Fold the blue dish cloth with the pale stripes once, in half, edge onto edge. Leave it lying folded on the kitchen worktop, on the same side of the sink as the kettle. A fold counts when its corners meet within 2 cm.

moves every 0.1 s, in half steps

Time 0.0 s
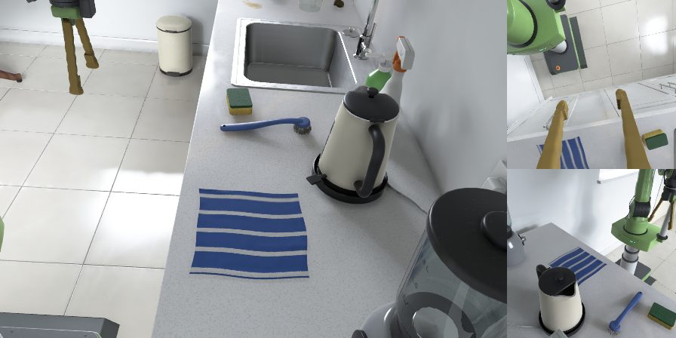C542 R417618454499600500501500600096e309522363

R498498498500500500491
R515508492
R546522478500500500483
R576534463500498500500
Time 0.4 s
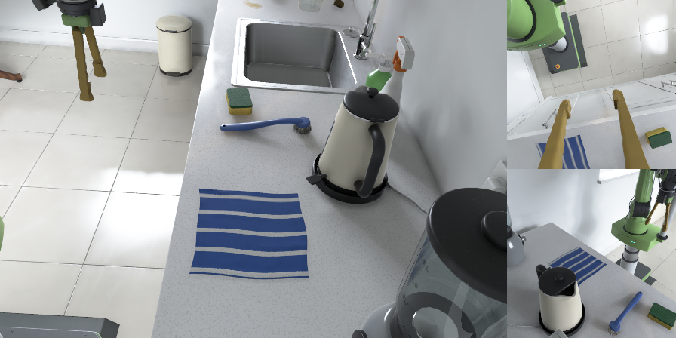C542 R422621452499600500502500600084e310521366

R591542453500498498486
R599546450
R603548450498498498487
R605548449
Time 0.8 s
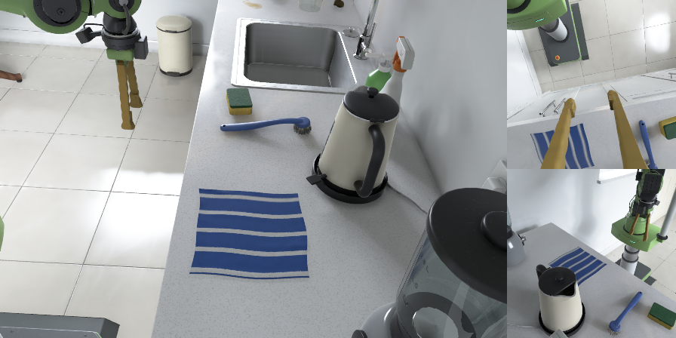C542 R446632440499600500500500600063e322519378

R603548450498498498487
R603548450
R603548450500498496490
R603546450
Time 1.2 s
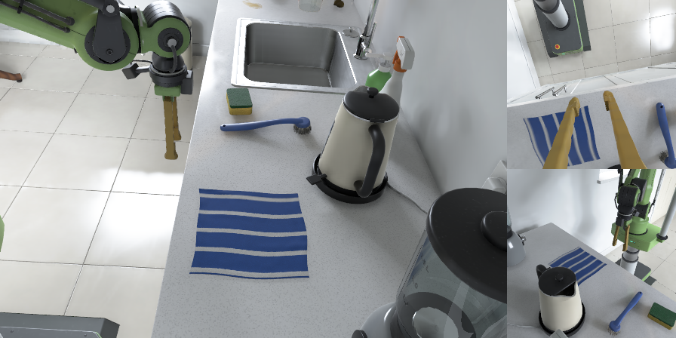C542 R469643429499600501499499600048e341519387

R603546448
R593542455
R572532465498498498500
R542518479
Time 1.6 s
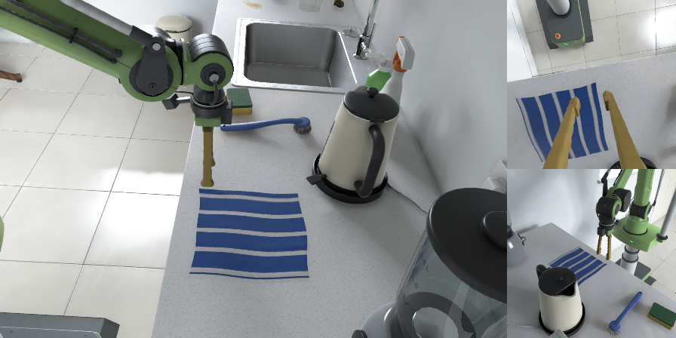C542 R487652420499600501498499600048e360522390

R517506492
hold
hold
hold
R498498500
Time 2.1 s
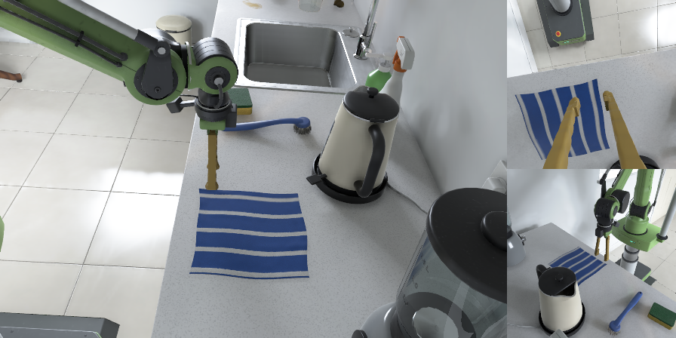C542 R488653419500600500498500600048e362523391

hold
R496496500
hold
hold
hold
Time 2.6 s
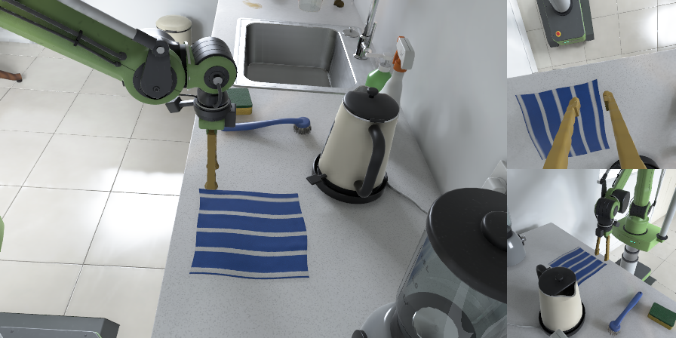C542 R488652419500600500498500600048e362523391

R490520503
R485544506
R487558508
R491558505
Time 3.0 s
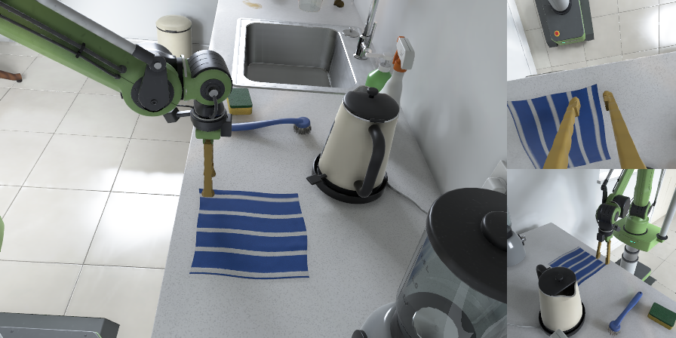C542 R486661420500600500498500600048e365524392

R494544503
R496526500
R496510498
hold
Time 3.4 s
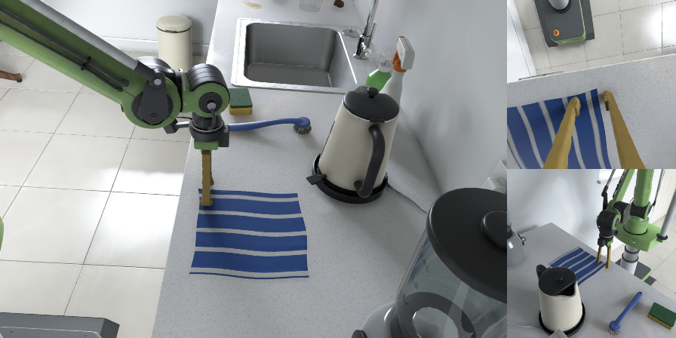C542 R485666421500600499498501600048e369525393

hold
R500506496502500500492
R499502492504500500483
R499502488
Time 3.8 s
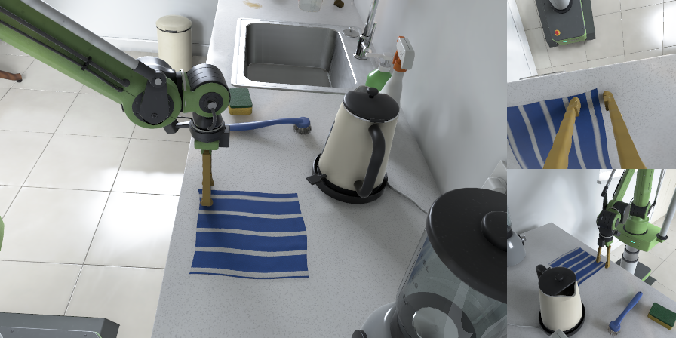C542 R485666420500600499498501600045e368525393

R498502486502500500477
R499504488
R499504488502500500490
R499504488502500500490
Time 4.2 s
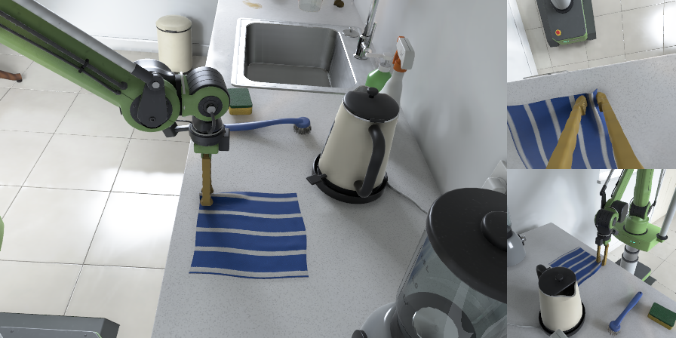C542 R485666417500600499497501600020e368524392

R499504488502502500490
R499504492502500500493
R500504498502500500495
hold
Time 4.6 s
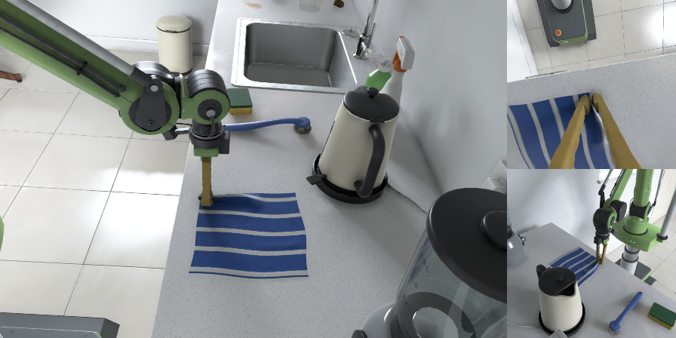C542 R485666415500600500498500600003e368524391

hold
hold
hold
hold
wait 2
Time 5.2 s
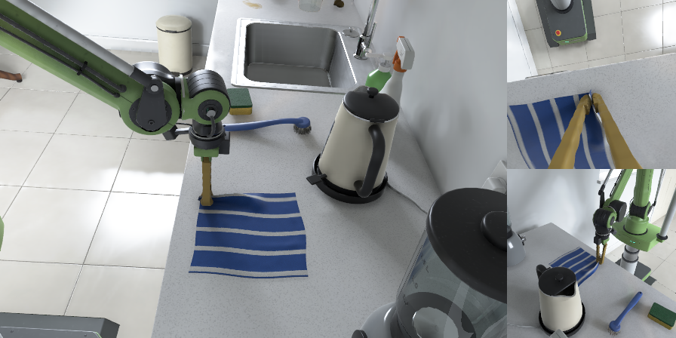C542 R485666415499600500498500600003e368524391

hold
hold
hold
hold
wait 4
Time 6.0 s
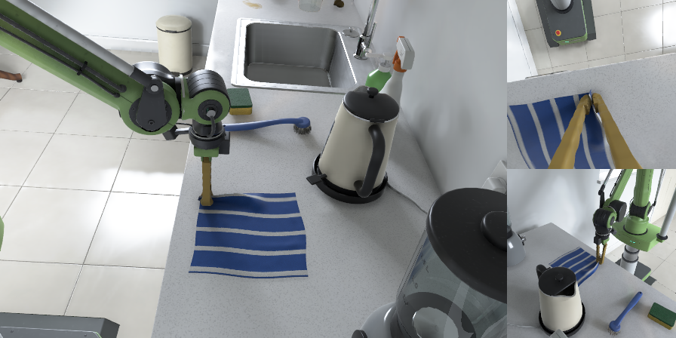C542 R485666415499600500498500600003e368524391

hold
hold
hold
hold
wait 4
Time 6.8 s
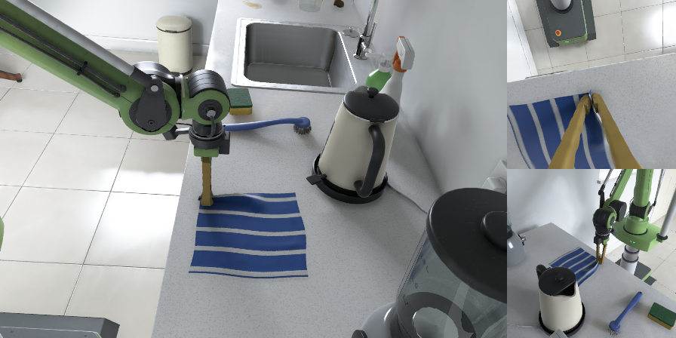C542 R485666415499600500498500600003e368524391

hold
hold
hold
R498504500
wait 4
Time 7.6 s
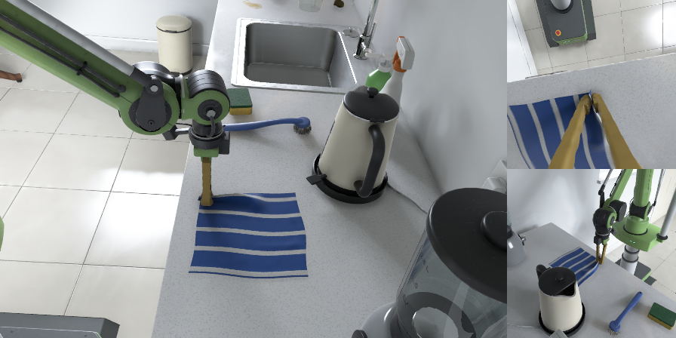C542 R485666415500600500498500600003e368524391

hold
hold
hold
hold
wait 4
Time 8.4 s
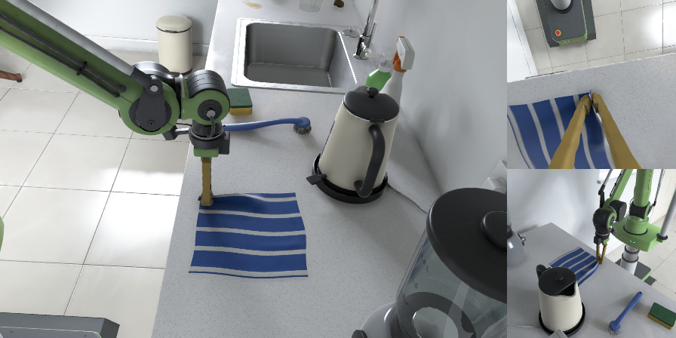C542 R485666415500600500498500600003e368524391

hold
hold
hold
hold
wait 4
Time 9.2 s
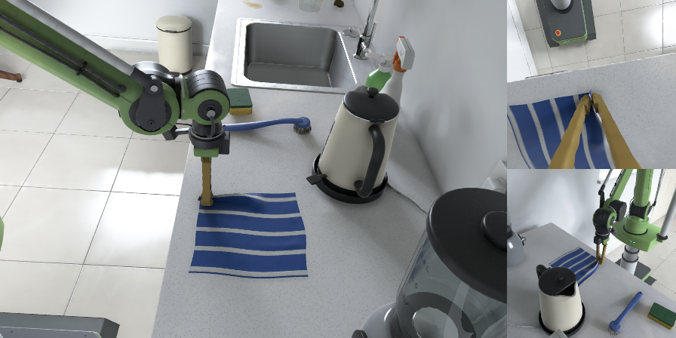C542 R485666415500600500498500600003e368524391

R498500500
R498484496
R499464490
R499442474
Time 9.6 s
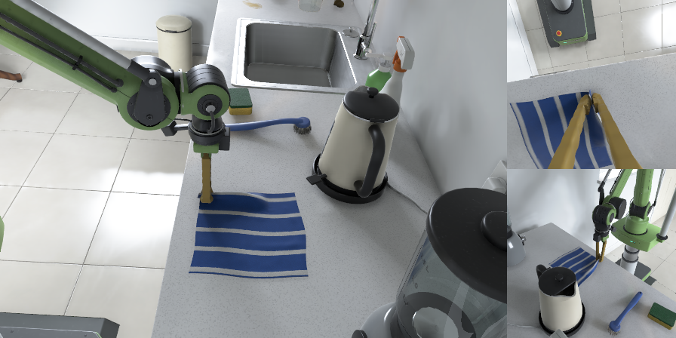C542 R485663414500600500498500600003e366524390

R499432460
R498434448
R499442442
R501458439
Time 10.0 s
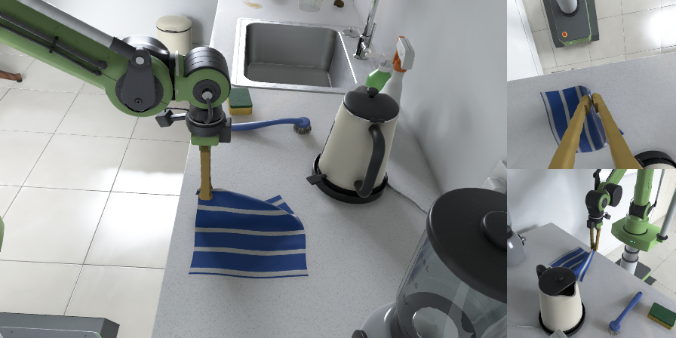C542 R486648402499600501498499600003e357521387

R499472444498500498500
R500486466
hold
hold
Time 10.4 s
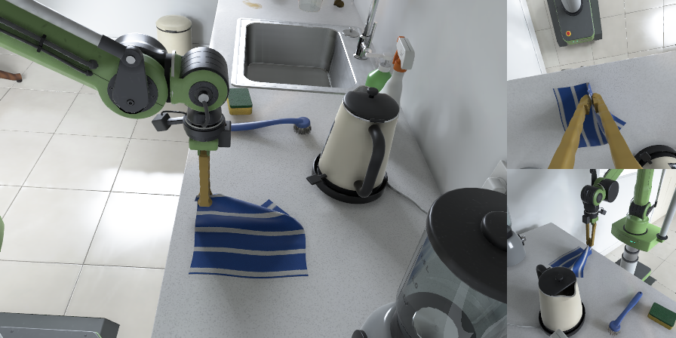C542 R486646396500600500498500600003e354521385

hold
hold
R495504472
R494514446500498500500
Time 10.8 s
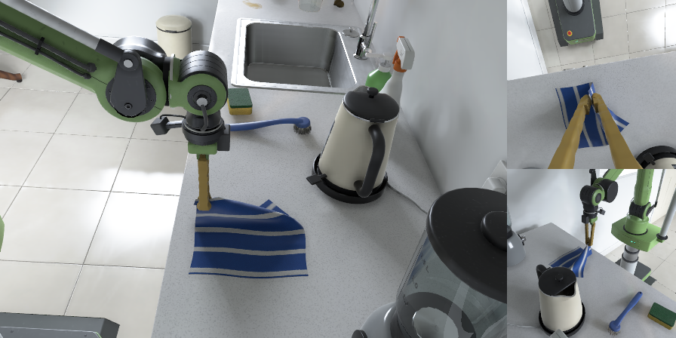C542 R486647392500600500498500600003e354521385

R492530436
R493544442
R494554452
R496556462498498500500
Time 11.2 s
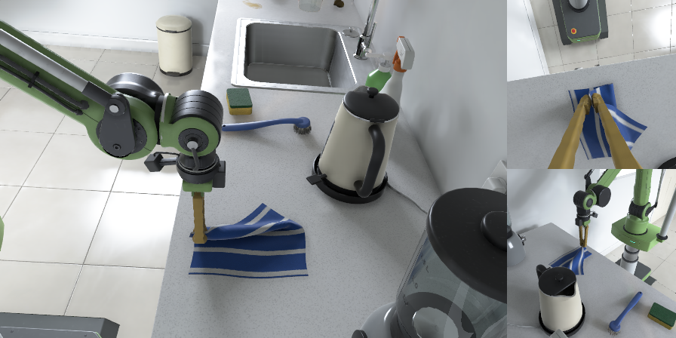C542 R485658380500600501497499600003e359522383

R495550474
R496536484500498500534
R497518494500500500500
R498504498
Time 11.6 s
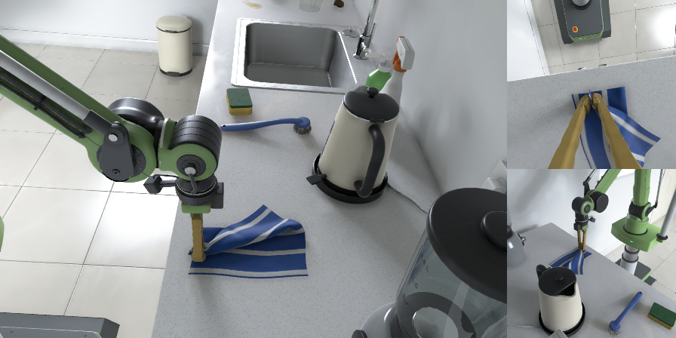C542 R484665377500600500496500600003e364523382

hold
hold
hold
hold
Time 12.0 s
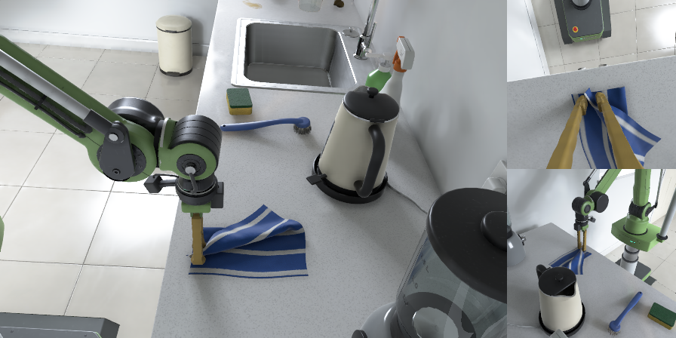C542 R484665377500600500496500600022e364523382

hold
hold
hold
R498492498
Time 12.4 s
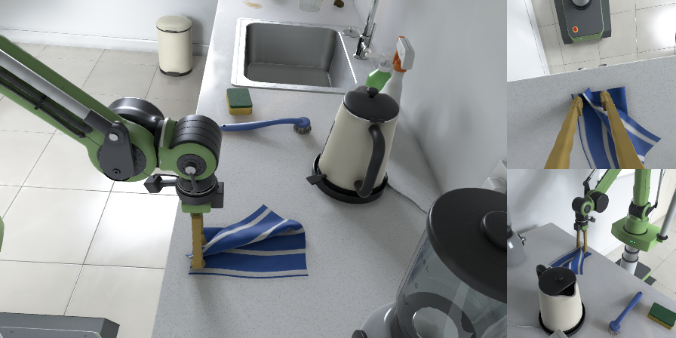C542 R484665377500600500496500600037e364523382

R500466496500496500500
R506440497500488500504
R529436521500474500500
R556448550500462500509
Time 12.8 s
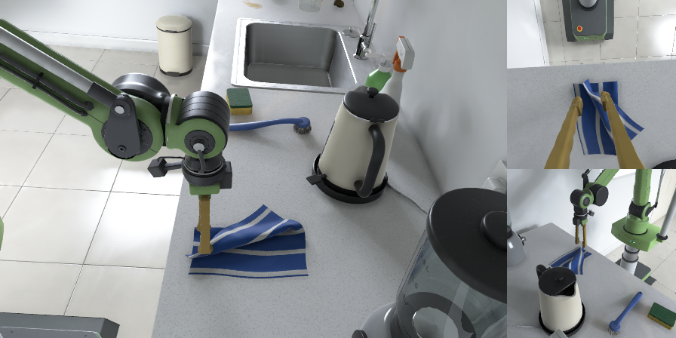C542 R489653380500600500483500598038e360522382

R575474572500456498500
R576496580500454498507
R576512580500456498500
R575518576500456500500
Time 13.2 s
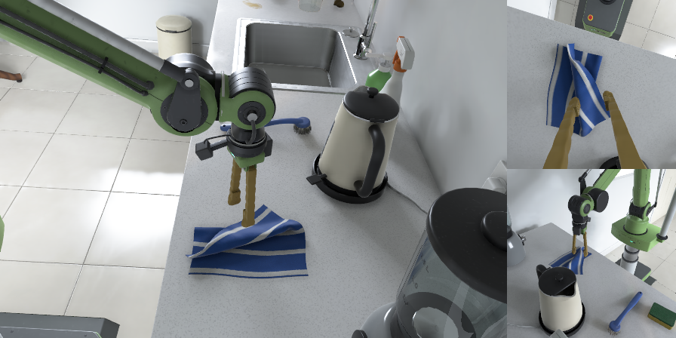C542 R504653395500600499455500589048e373526386

R560516561502456500500
R542512545502458498500
R519504524502474498500
R505500507
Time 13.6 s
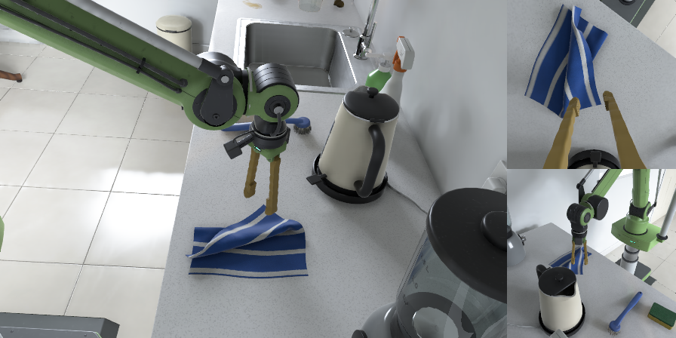C542 R514656405500600500431500573048e383530390

hold
hold
R503526508
R506554515500502500500
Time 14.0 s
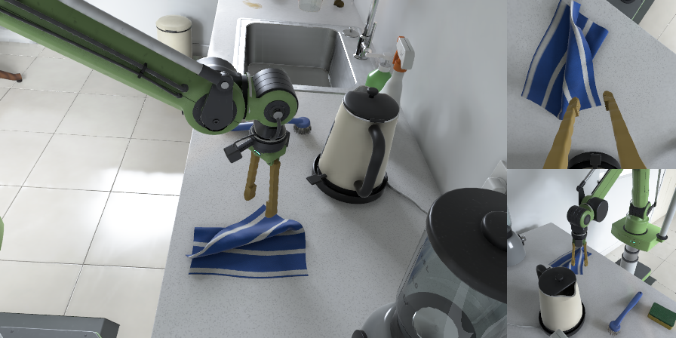C542 R514660406500600500432500573048e385531390

R506552515
R501532506500502500492
R500512498
R503502494500500500483
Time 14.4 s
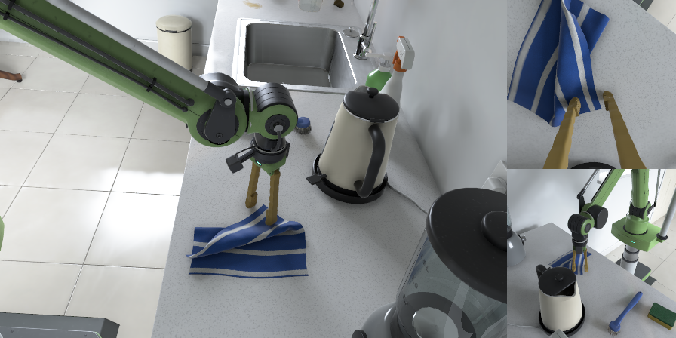C542 R515667407500600500432500574044e389533391

R505502491
R507502491500500500481
R507502491
R507502491502500500490
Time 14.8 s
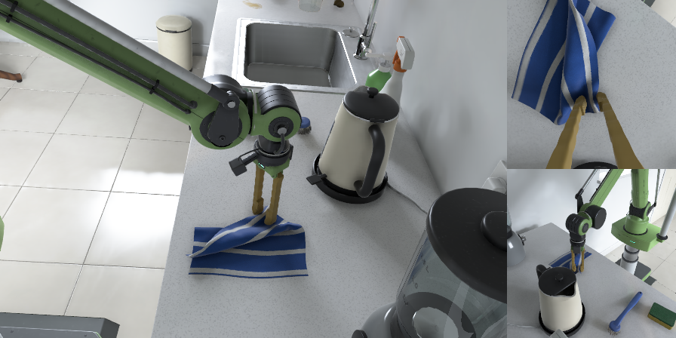C542 R517666405500600500432500574020e390534391

R507502491502500500490
R507502491500500500491
R503502494500500500494
hold
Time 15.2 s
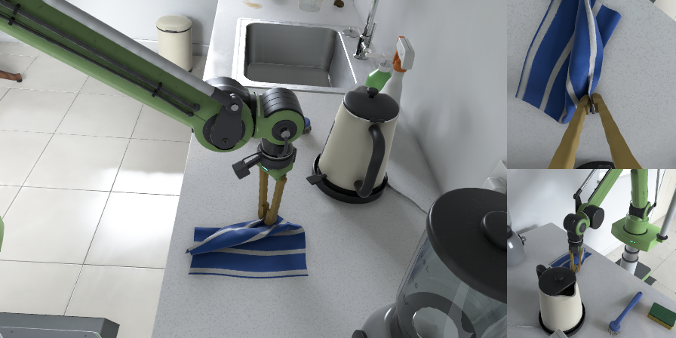C542 R518667403500600500432500574003e391534390

hold
hold
hold
hold
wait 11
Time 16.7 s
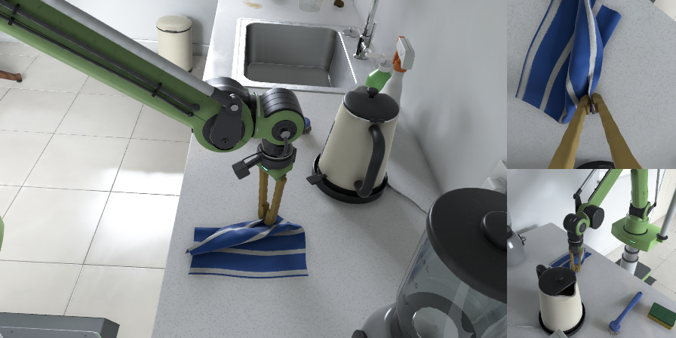C542 R518667404500600500432500574003e391534390

hold
hold
hold
hold
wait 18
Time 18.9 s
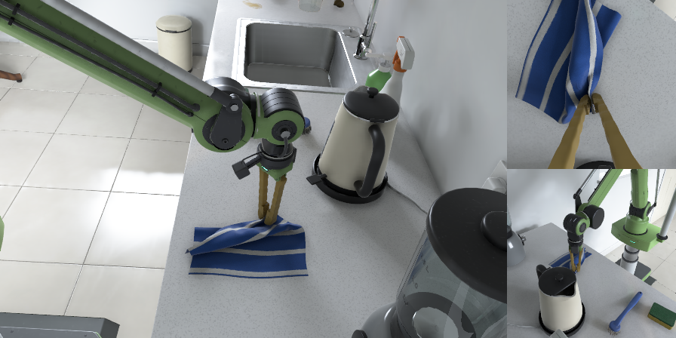C542 R518667404500600500432500574003e391534390

hold
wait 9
R500498498500502500500
R502476496500510500500
R503452490500520500500
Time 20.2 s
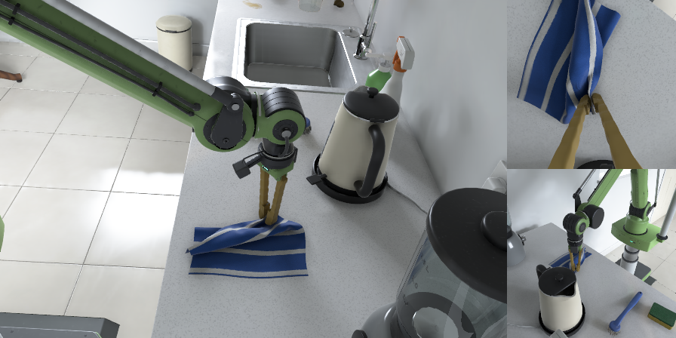C542 R519666403500600500433500575003e391534390

R507438473500530500500
R515444460500534500500
R513466470500522500500
R503486490500508500500
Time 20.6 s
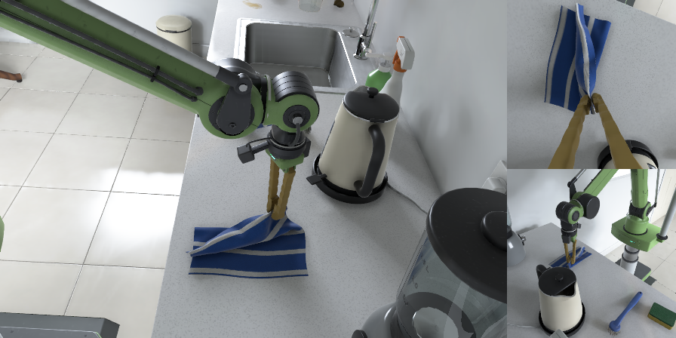C542 R521654397500600500451500587003e388532388

hold
hold
hold
R498498500
R500498498
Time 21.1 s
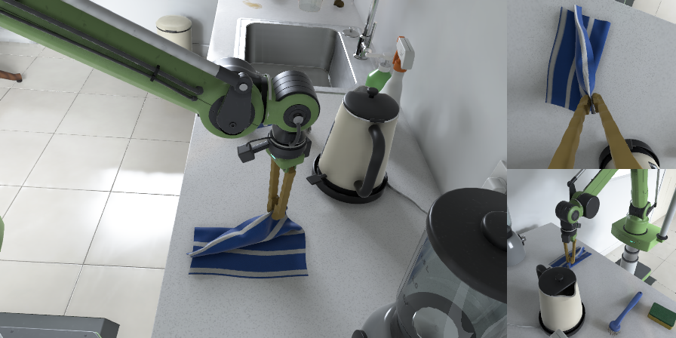C542 R521654397500600500452500588003e388532388

R511494473500514500500
R525490439500532500500
R531506422502542500500
R529526426500544500500
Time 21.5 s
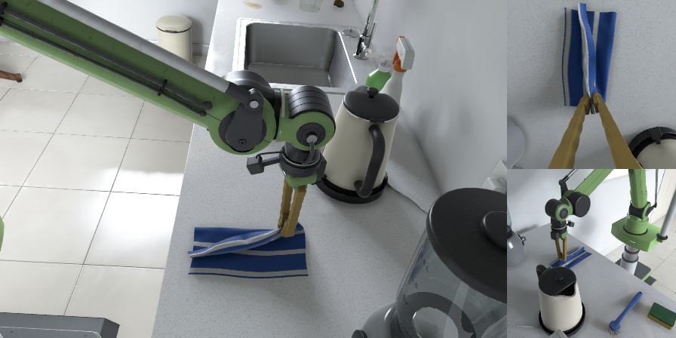C542 R527655384500600501474499597003e392534384

R522546445500542500500
R514554466500538498533
R506538483498524498500
hold
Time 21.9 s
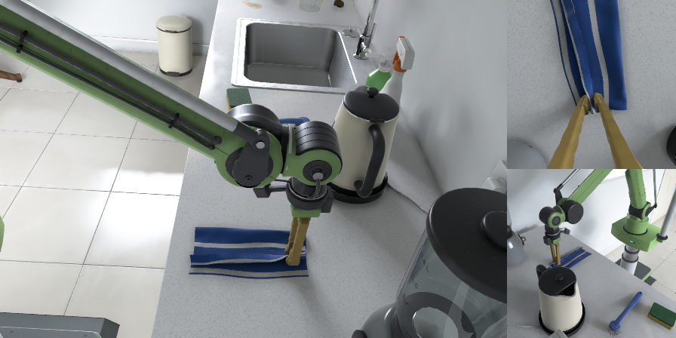C542 R530665377500600500496500600006e398538381

hold
R496496500500500500500
R498498500
hold
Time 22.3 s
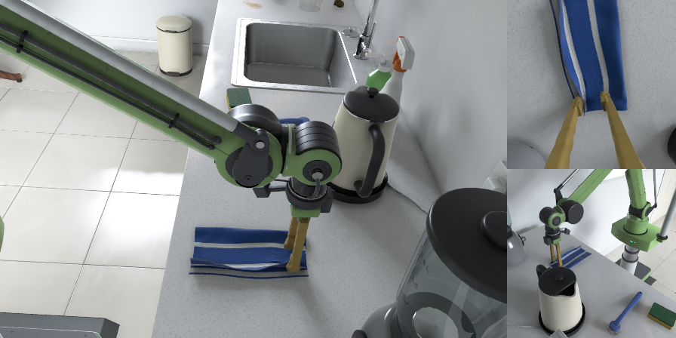C542 R530665377500600500497500600036e398538381

hold
hold
R499498488
R500498470
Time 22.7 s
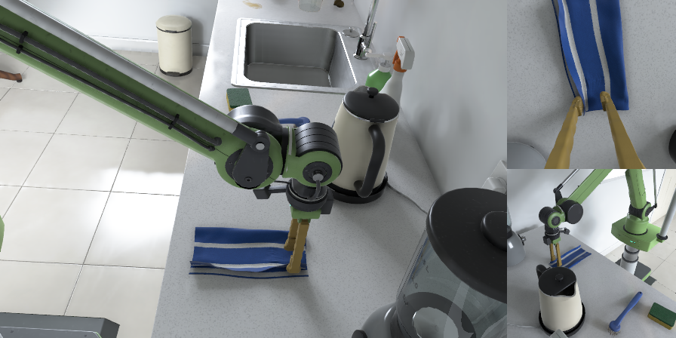C542 R530665376500600500496500600036e398538381

R501494458
R499488454
R499492456
R499498458
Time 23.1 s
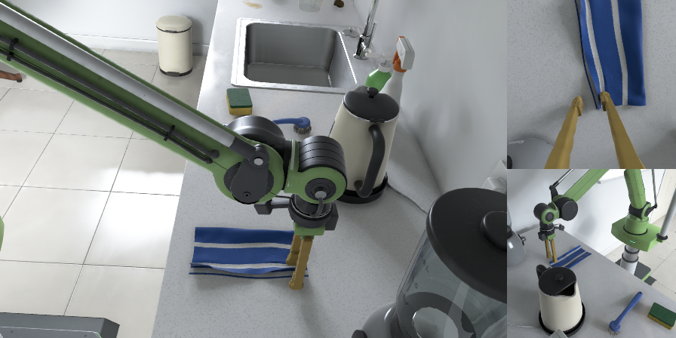C542 R530664367500600500496500600036e398539378

R501484472
R499462488
R503452510
R508460531
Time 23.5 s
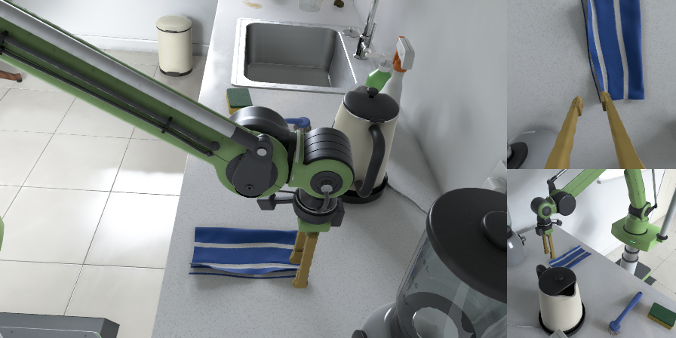C542 R531657365500600500496500600036e397537377

R511482543
R509504543
R507510527
R501504512
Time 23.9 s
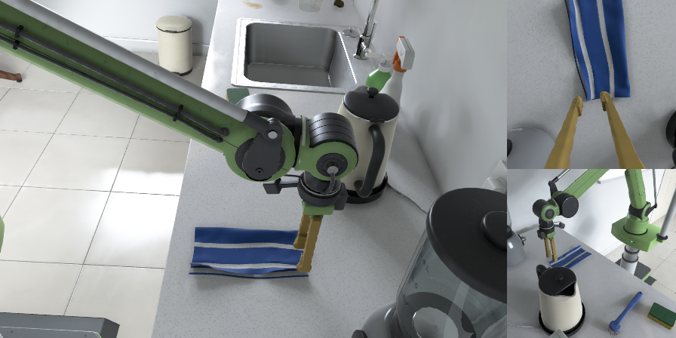C542 R533657372500600500496500600036e398538380

R498498502
hold
R498498498
R498514496
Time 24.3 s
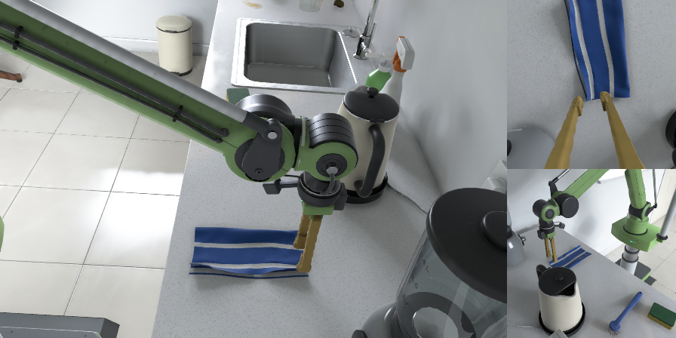C542 R533658372500600500496500600036e398538380

R499536494
R500536484500502500500
R501520474
R498510468
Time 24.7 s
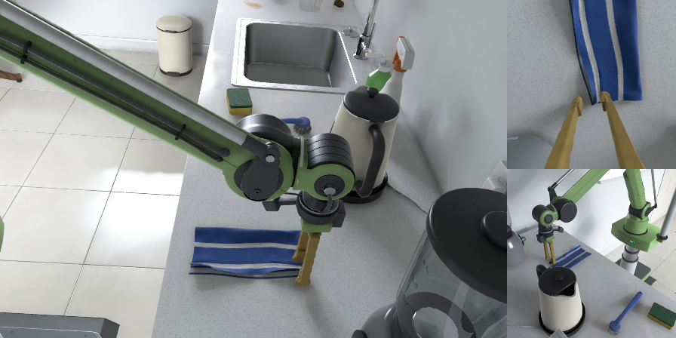C542 R533664368500600500497500600036e401540378

R498508468
R499506476
R499500488
R498478496
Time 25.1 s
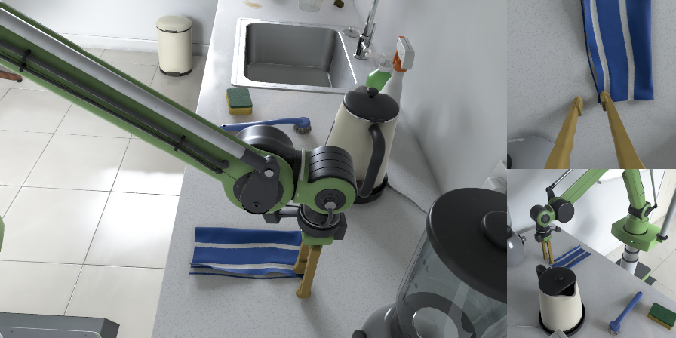C542 R533666364500600500497500600036e402541377

R494450499
R468438504
R435444510
R409462513
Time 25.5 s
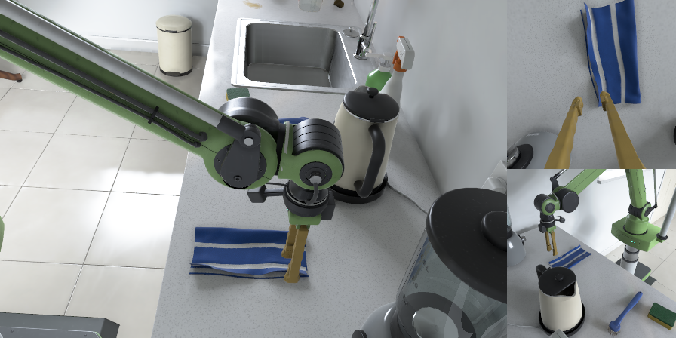C542 R524654365500600500497500600036e392535377

R397486512
R393500513
R391504515
R391508515
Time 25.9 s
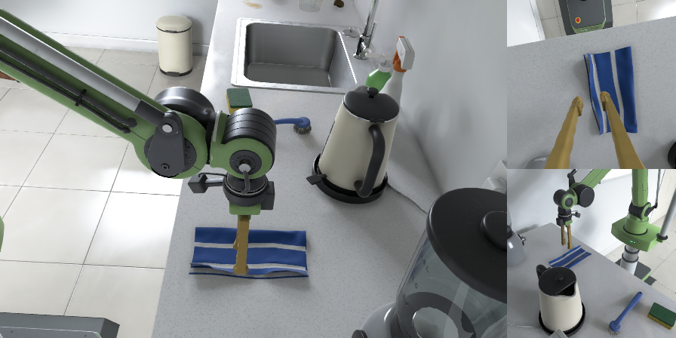C542 R501654368501600500497500600036e374526379

R393510515
R409510513
R430510508
R460508505
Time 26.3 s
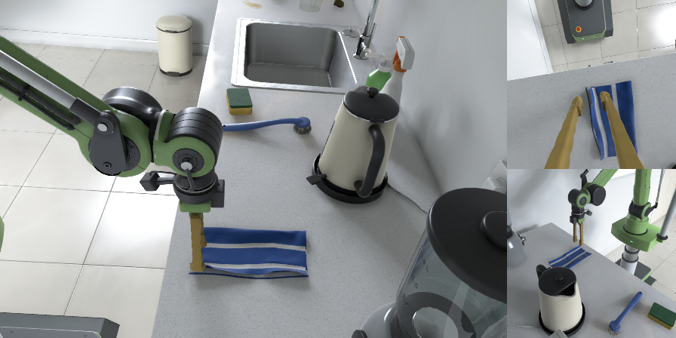C542 R484657371501600500497500600036e359522381

R484502502
hold
R498496500
hold
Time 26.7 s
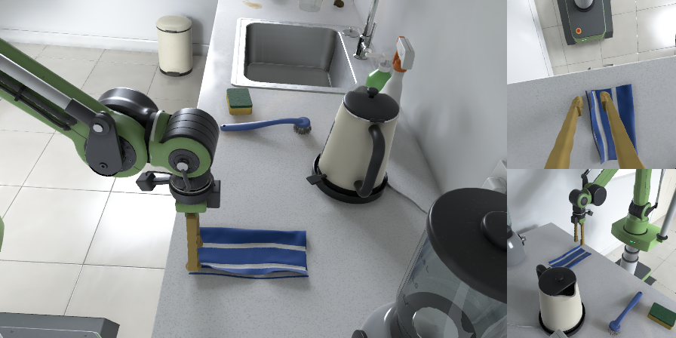C542 R483657371500600500497500600036e358522381

hold
R502520498
R502538496
R502534484
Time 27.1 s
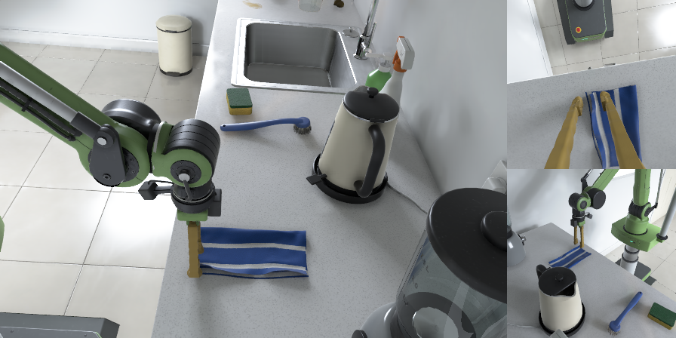C542 R484662370500600500497500600036e362522381

R499518474
R498510468
R500508470500502500500
R500506480
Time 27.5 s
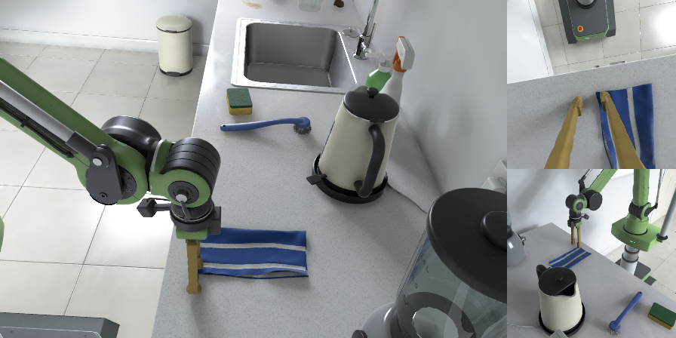C542 R484666364500600500498500600036e365523379

R499498490500500500507
R498472496
R498444498498500500523
R504420502
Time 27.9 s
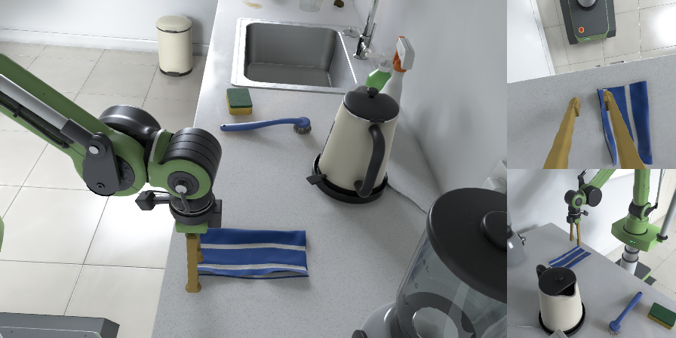C542 R484658363499600500498500600051e362522379

R513408505500500498529
R525406507
R535410510500500500521
R539428509
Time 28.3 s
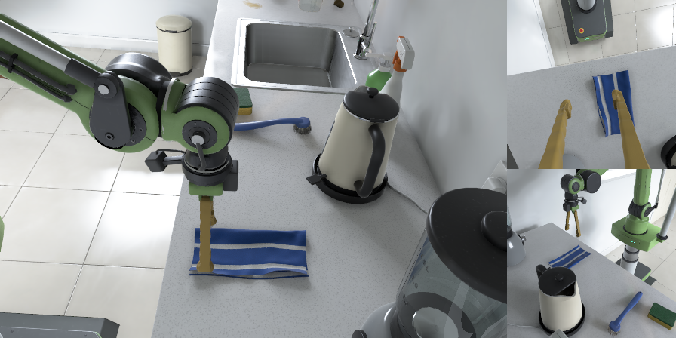C542 R490639365499600500498500600085e356521380

R529446509
R515470504
R504490502
hold
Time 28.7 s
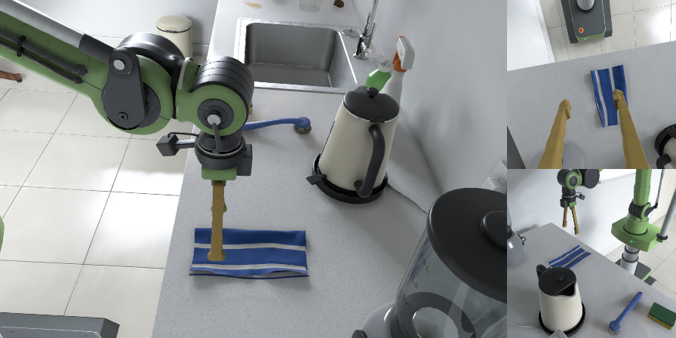C542 R493634365499600500498500600085e356521380

hold
hold
hold
hold
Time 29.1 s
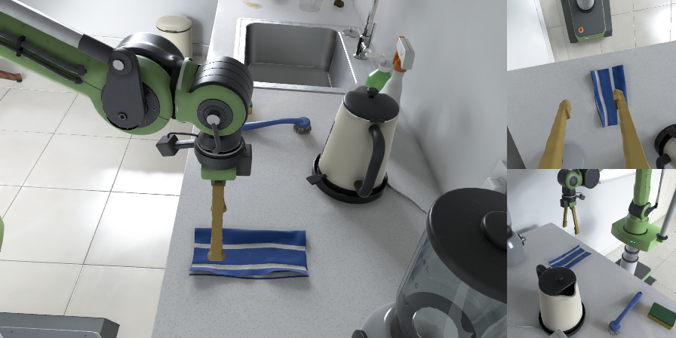C542 R493634365500600500498500600085e356521380

hold
hold
hold
hold
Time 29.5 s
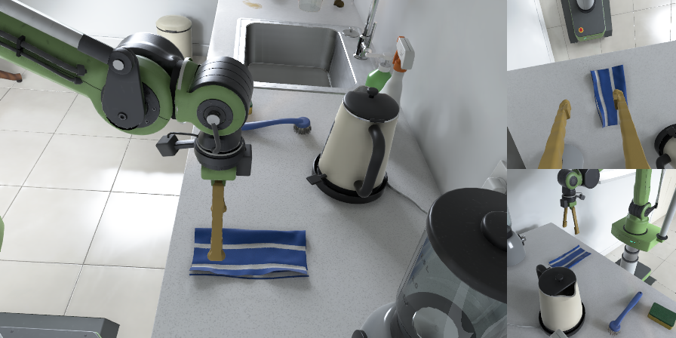C542 R493634365500600500498500600085e356521380

done
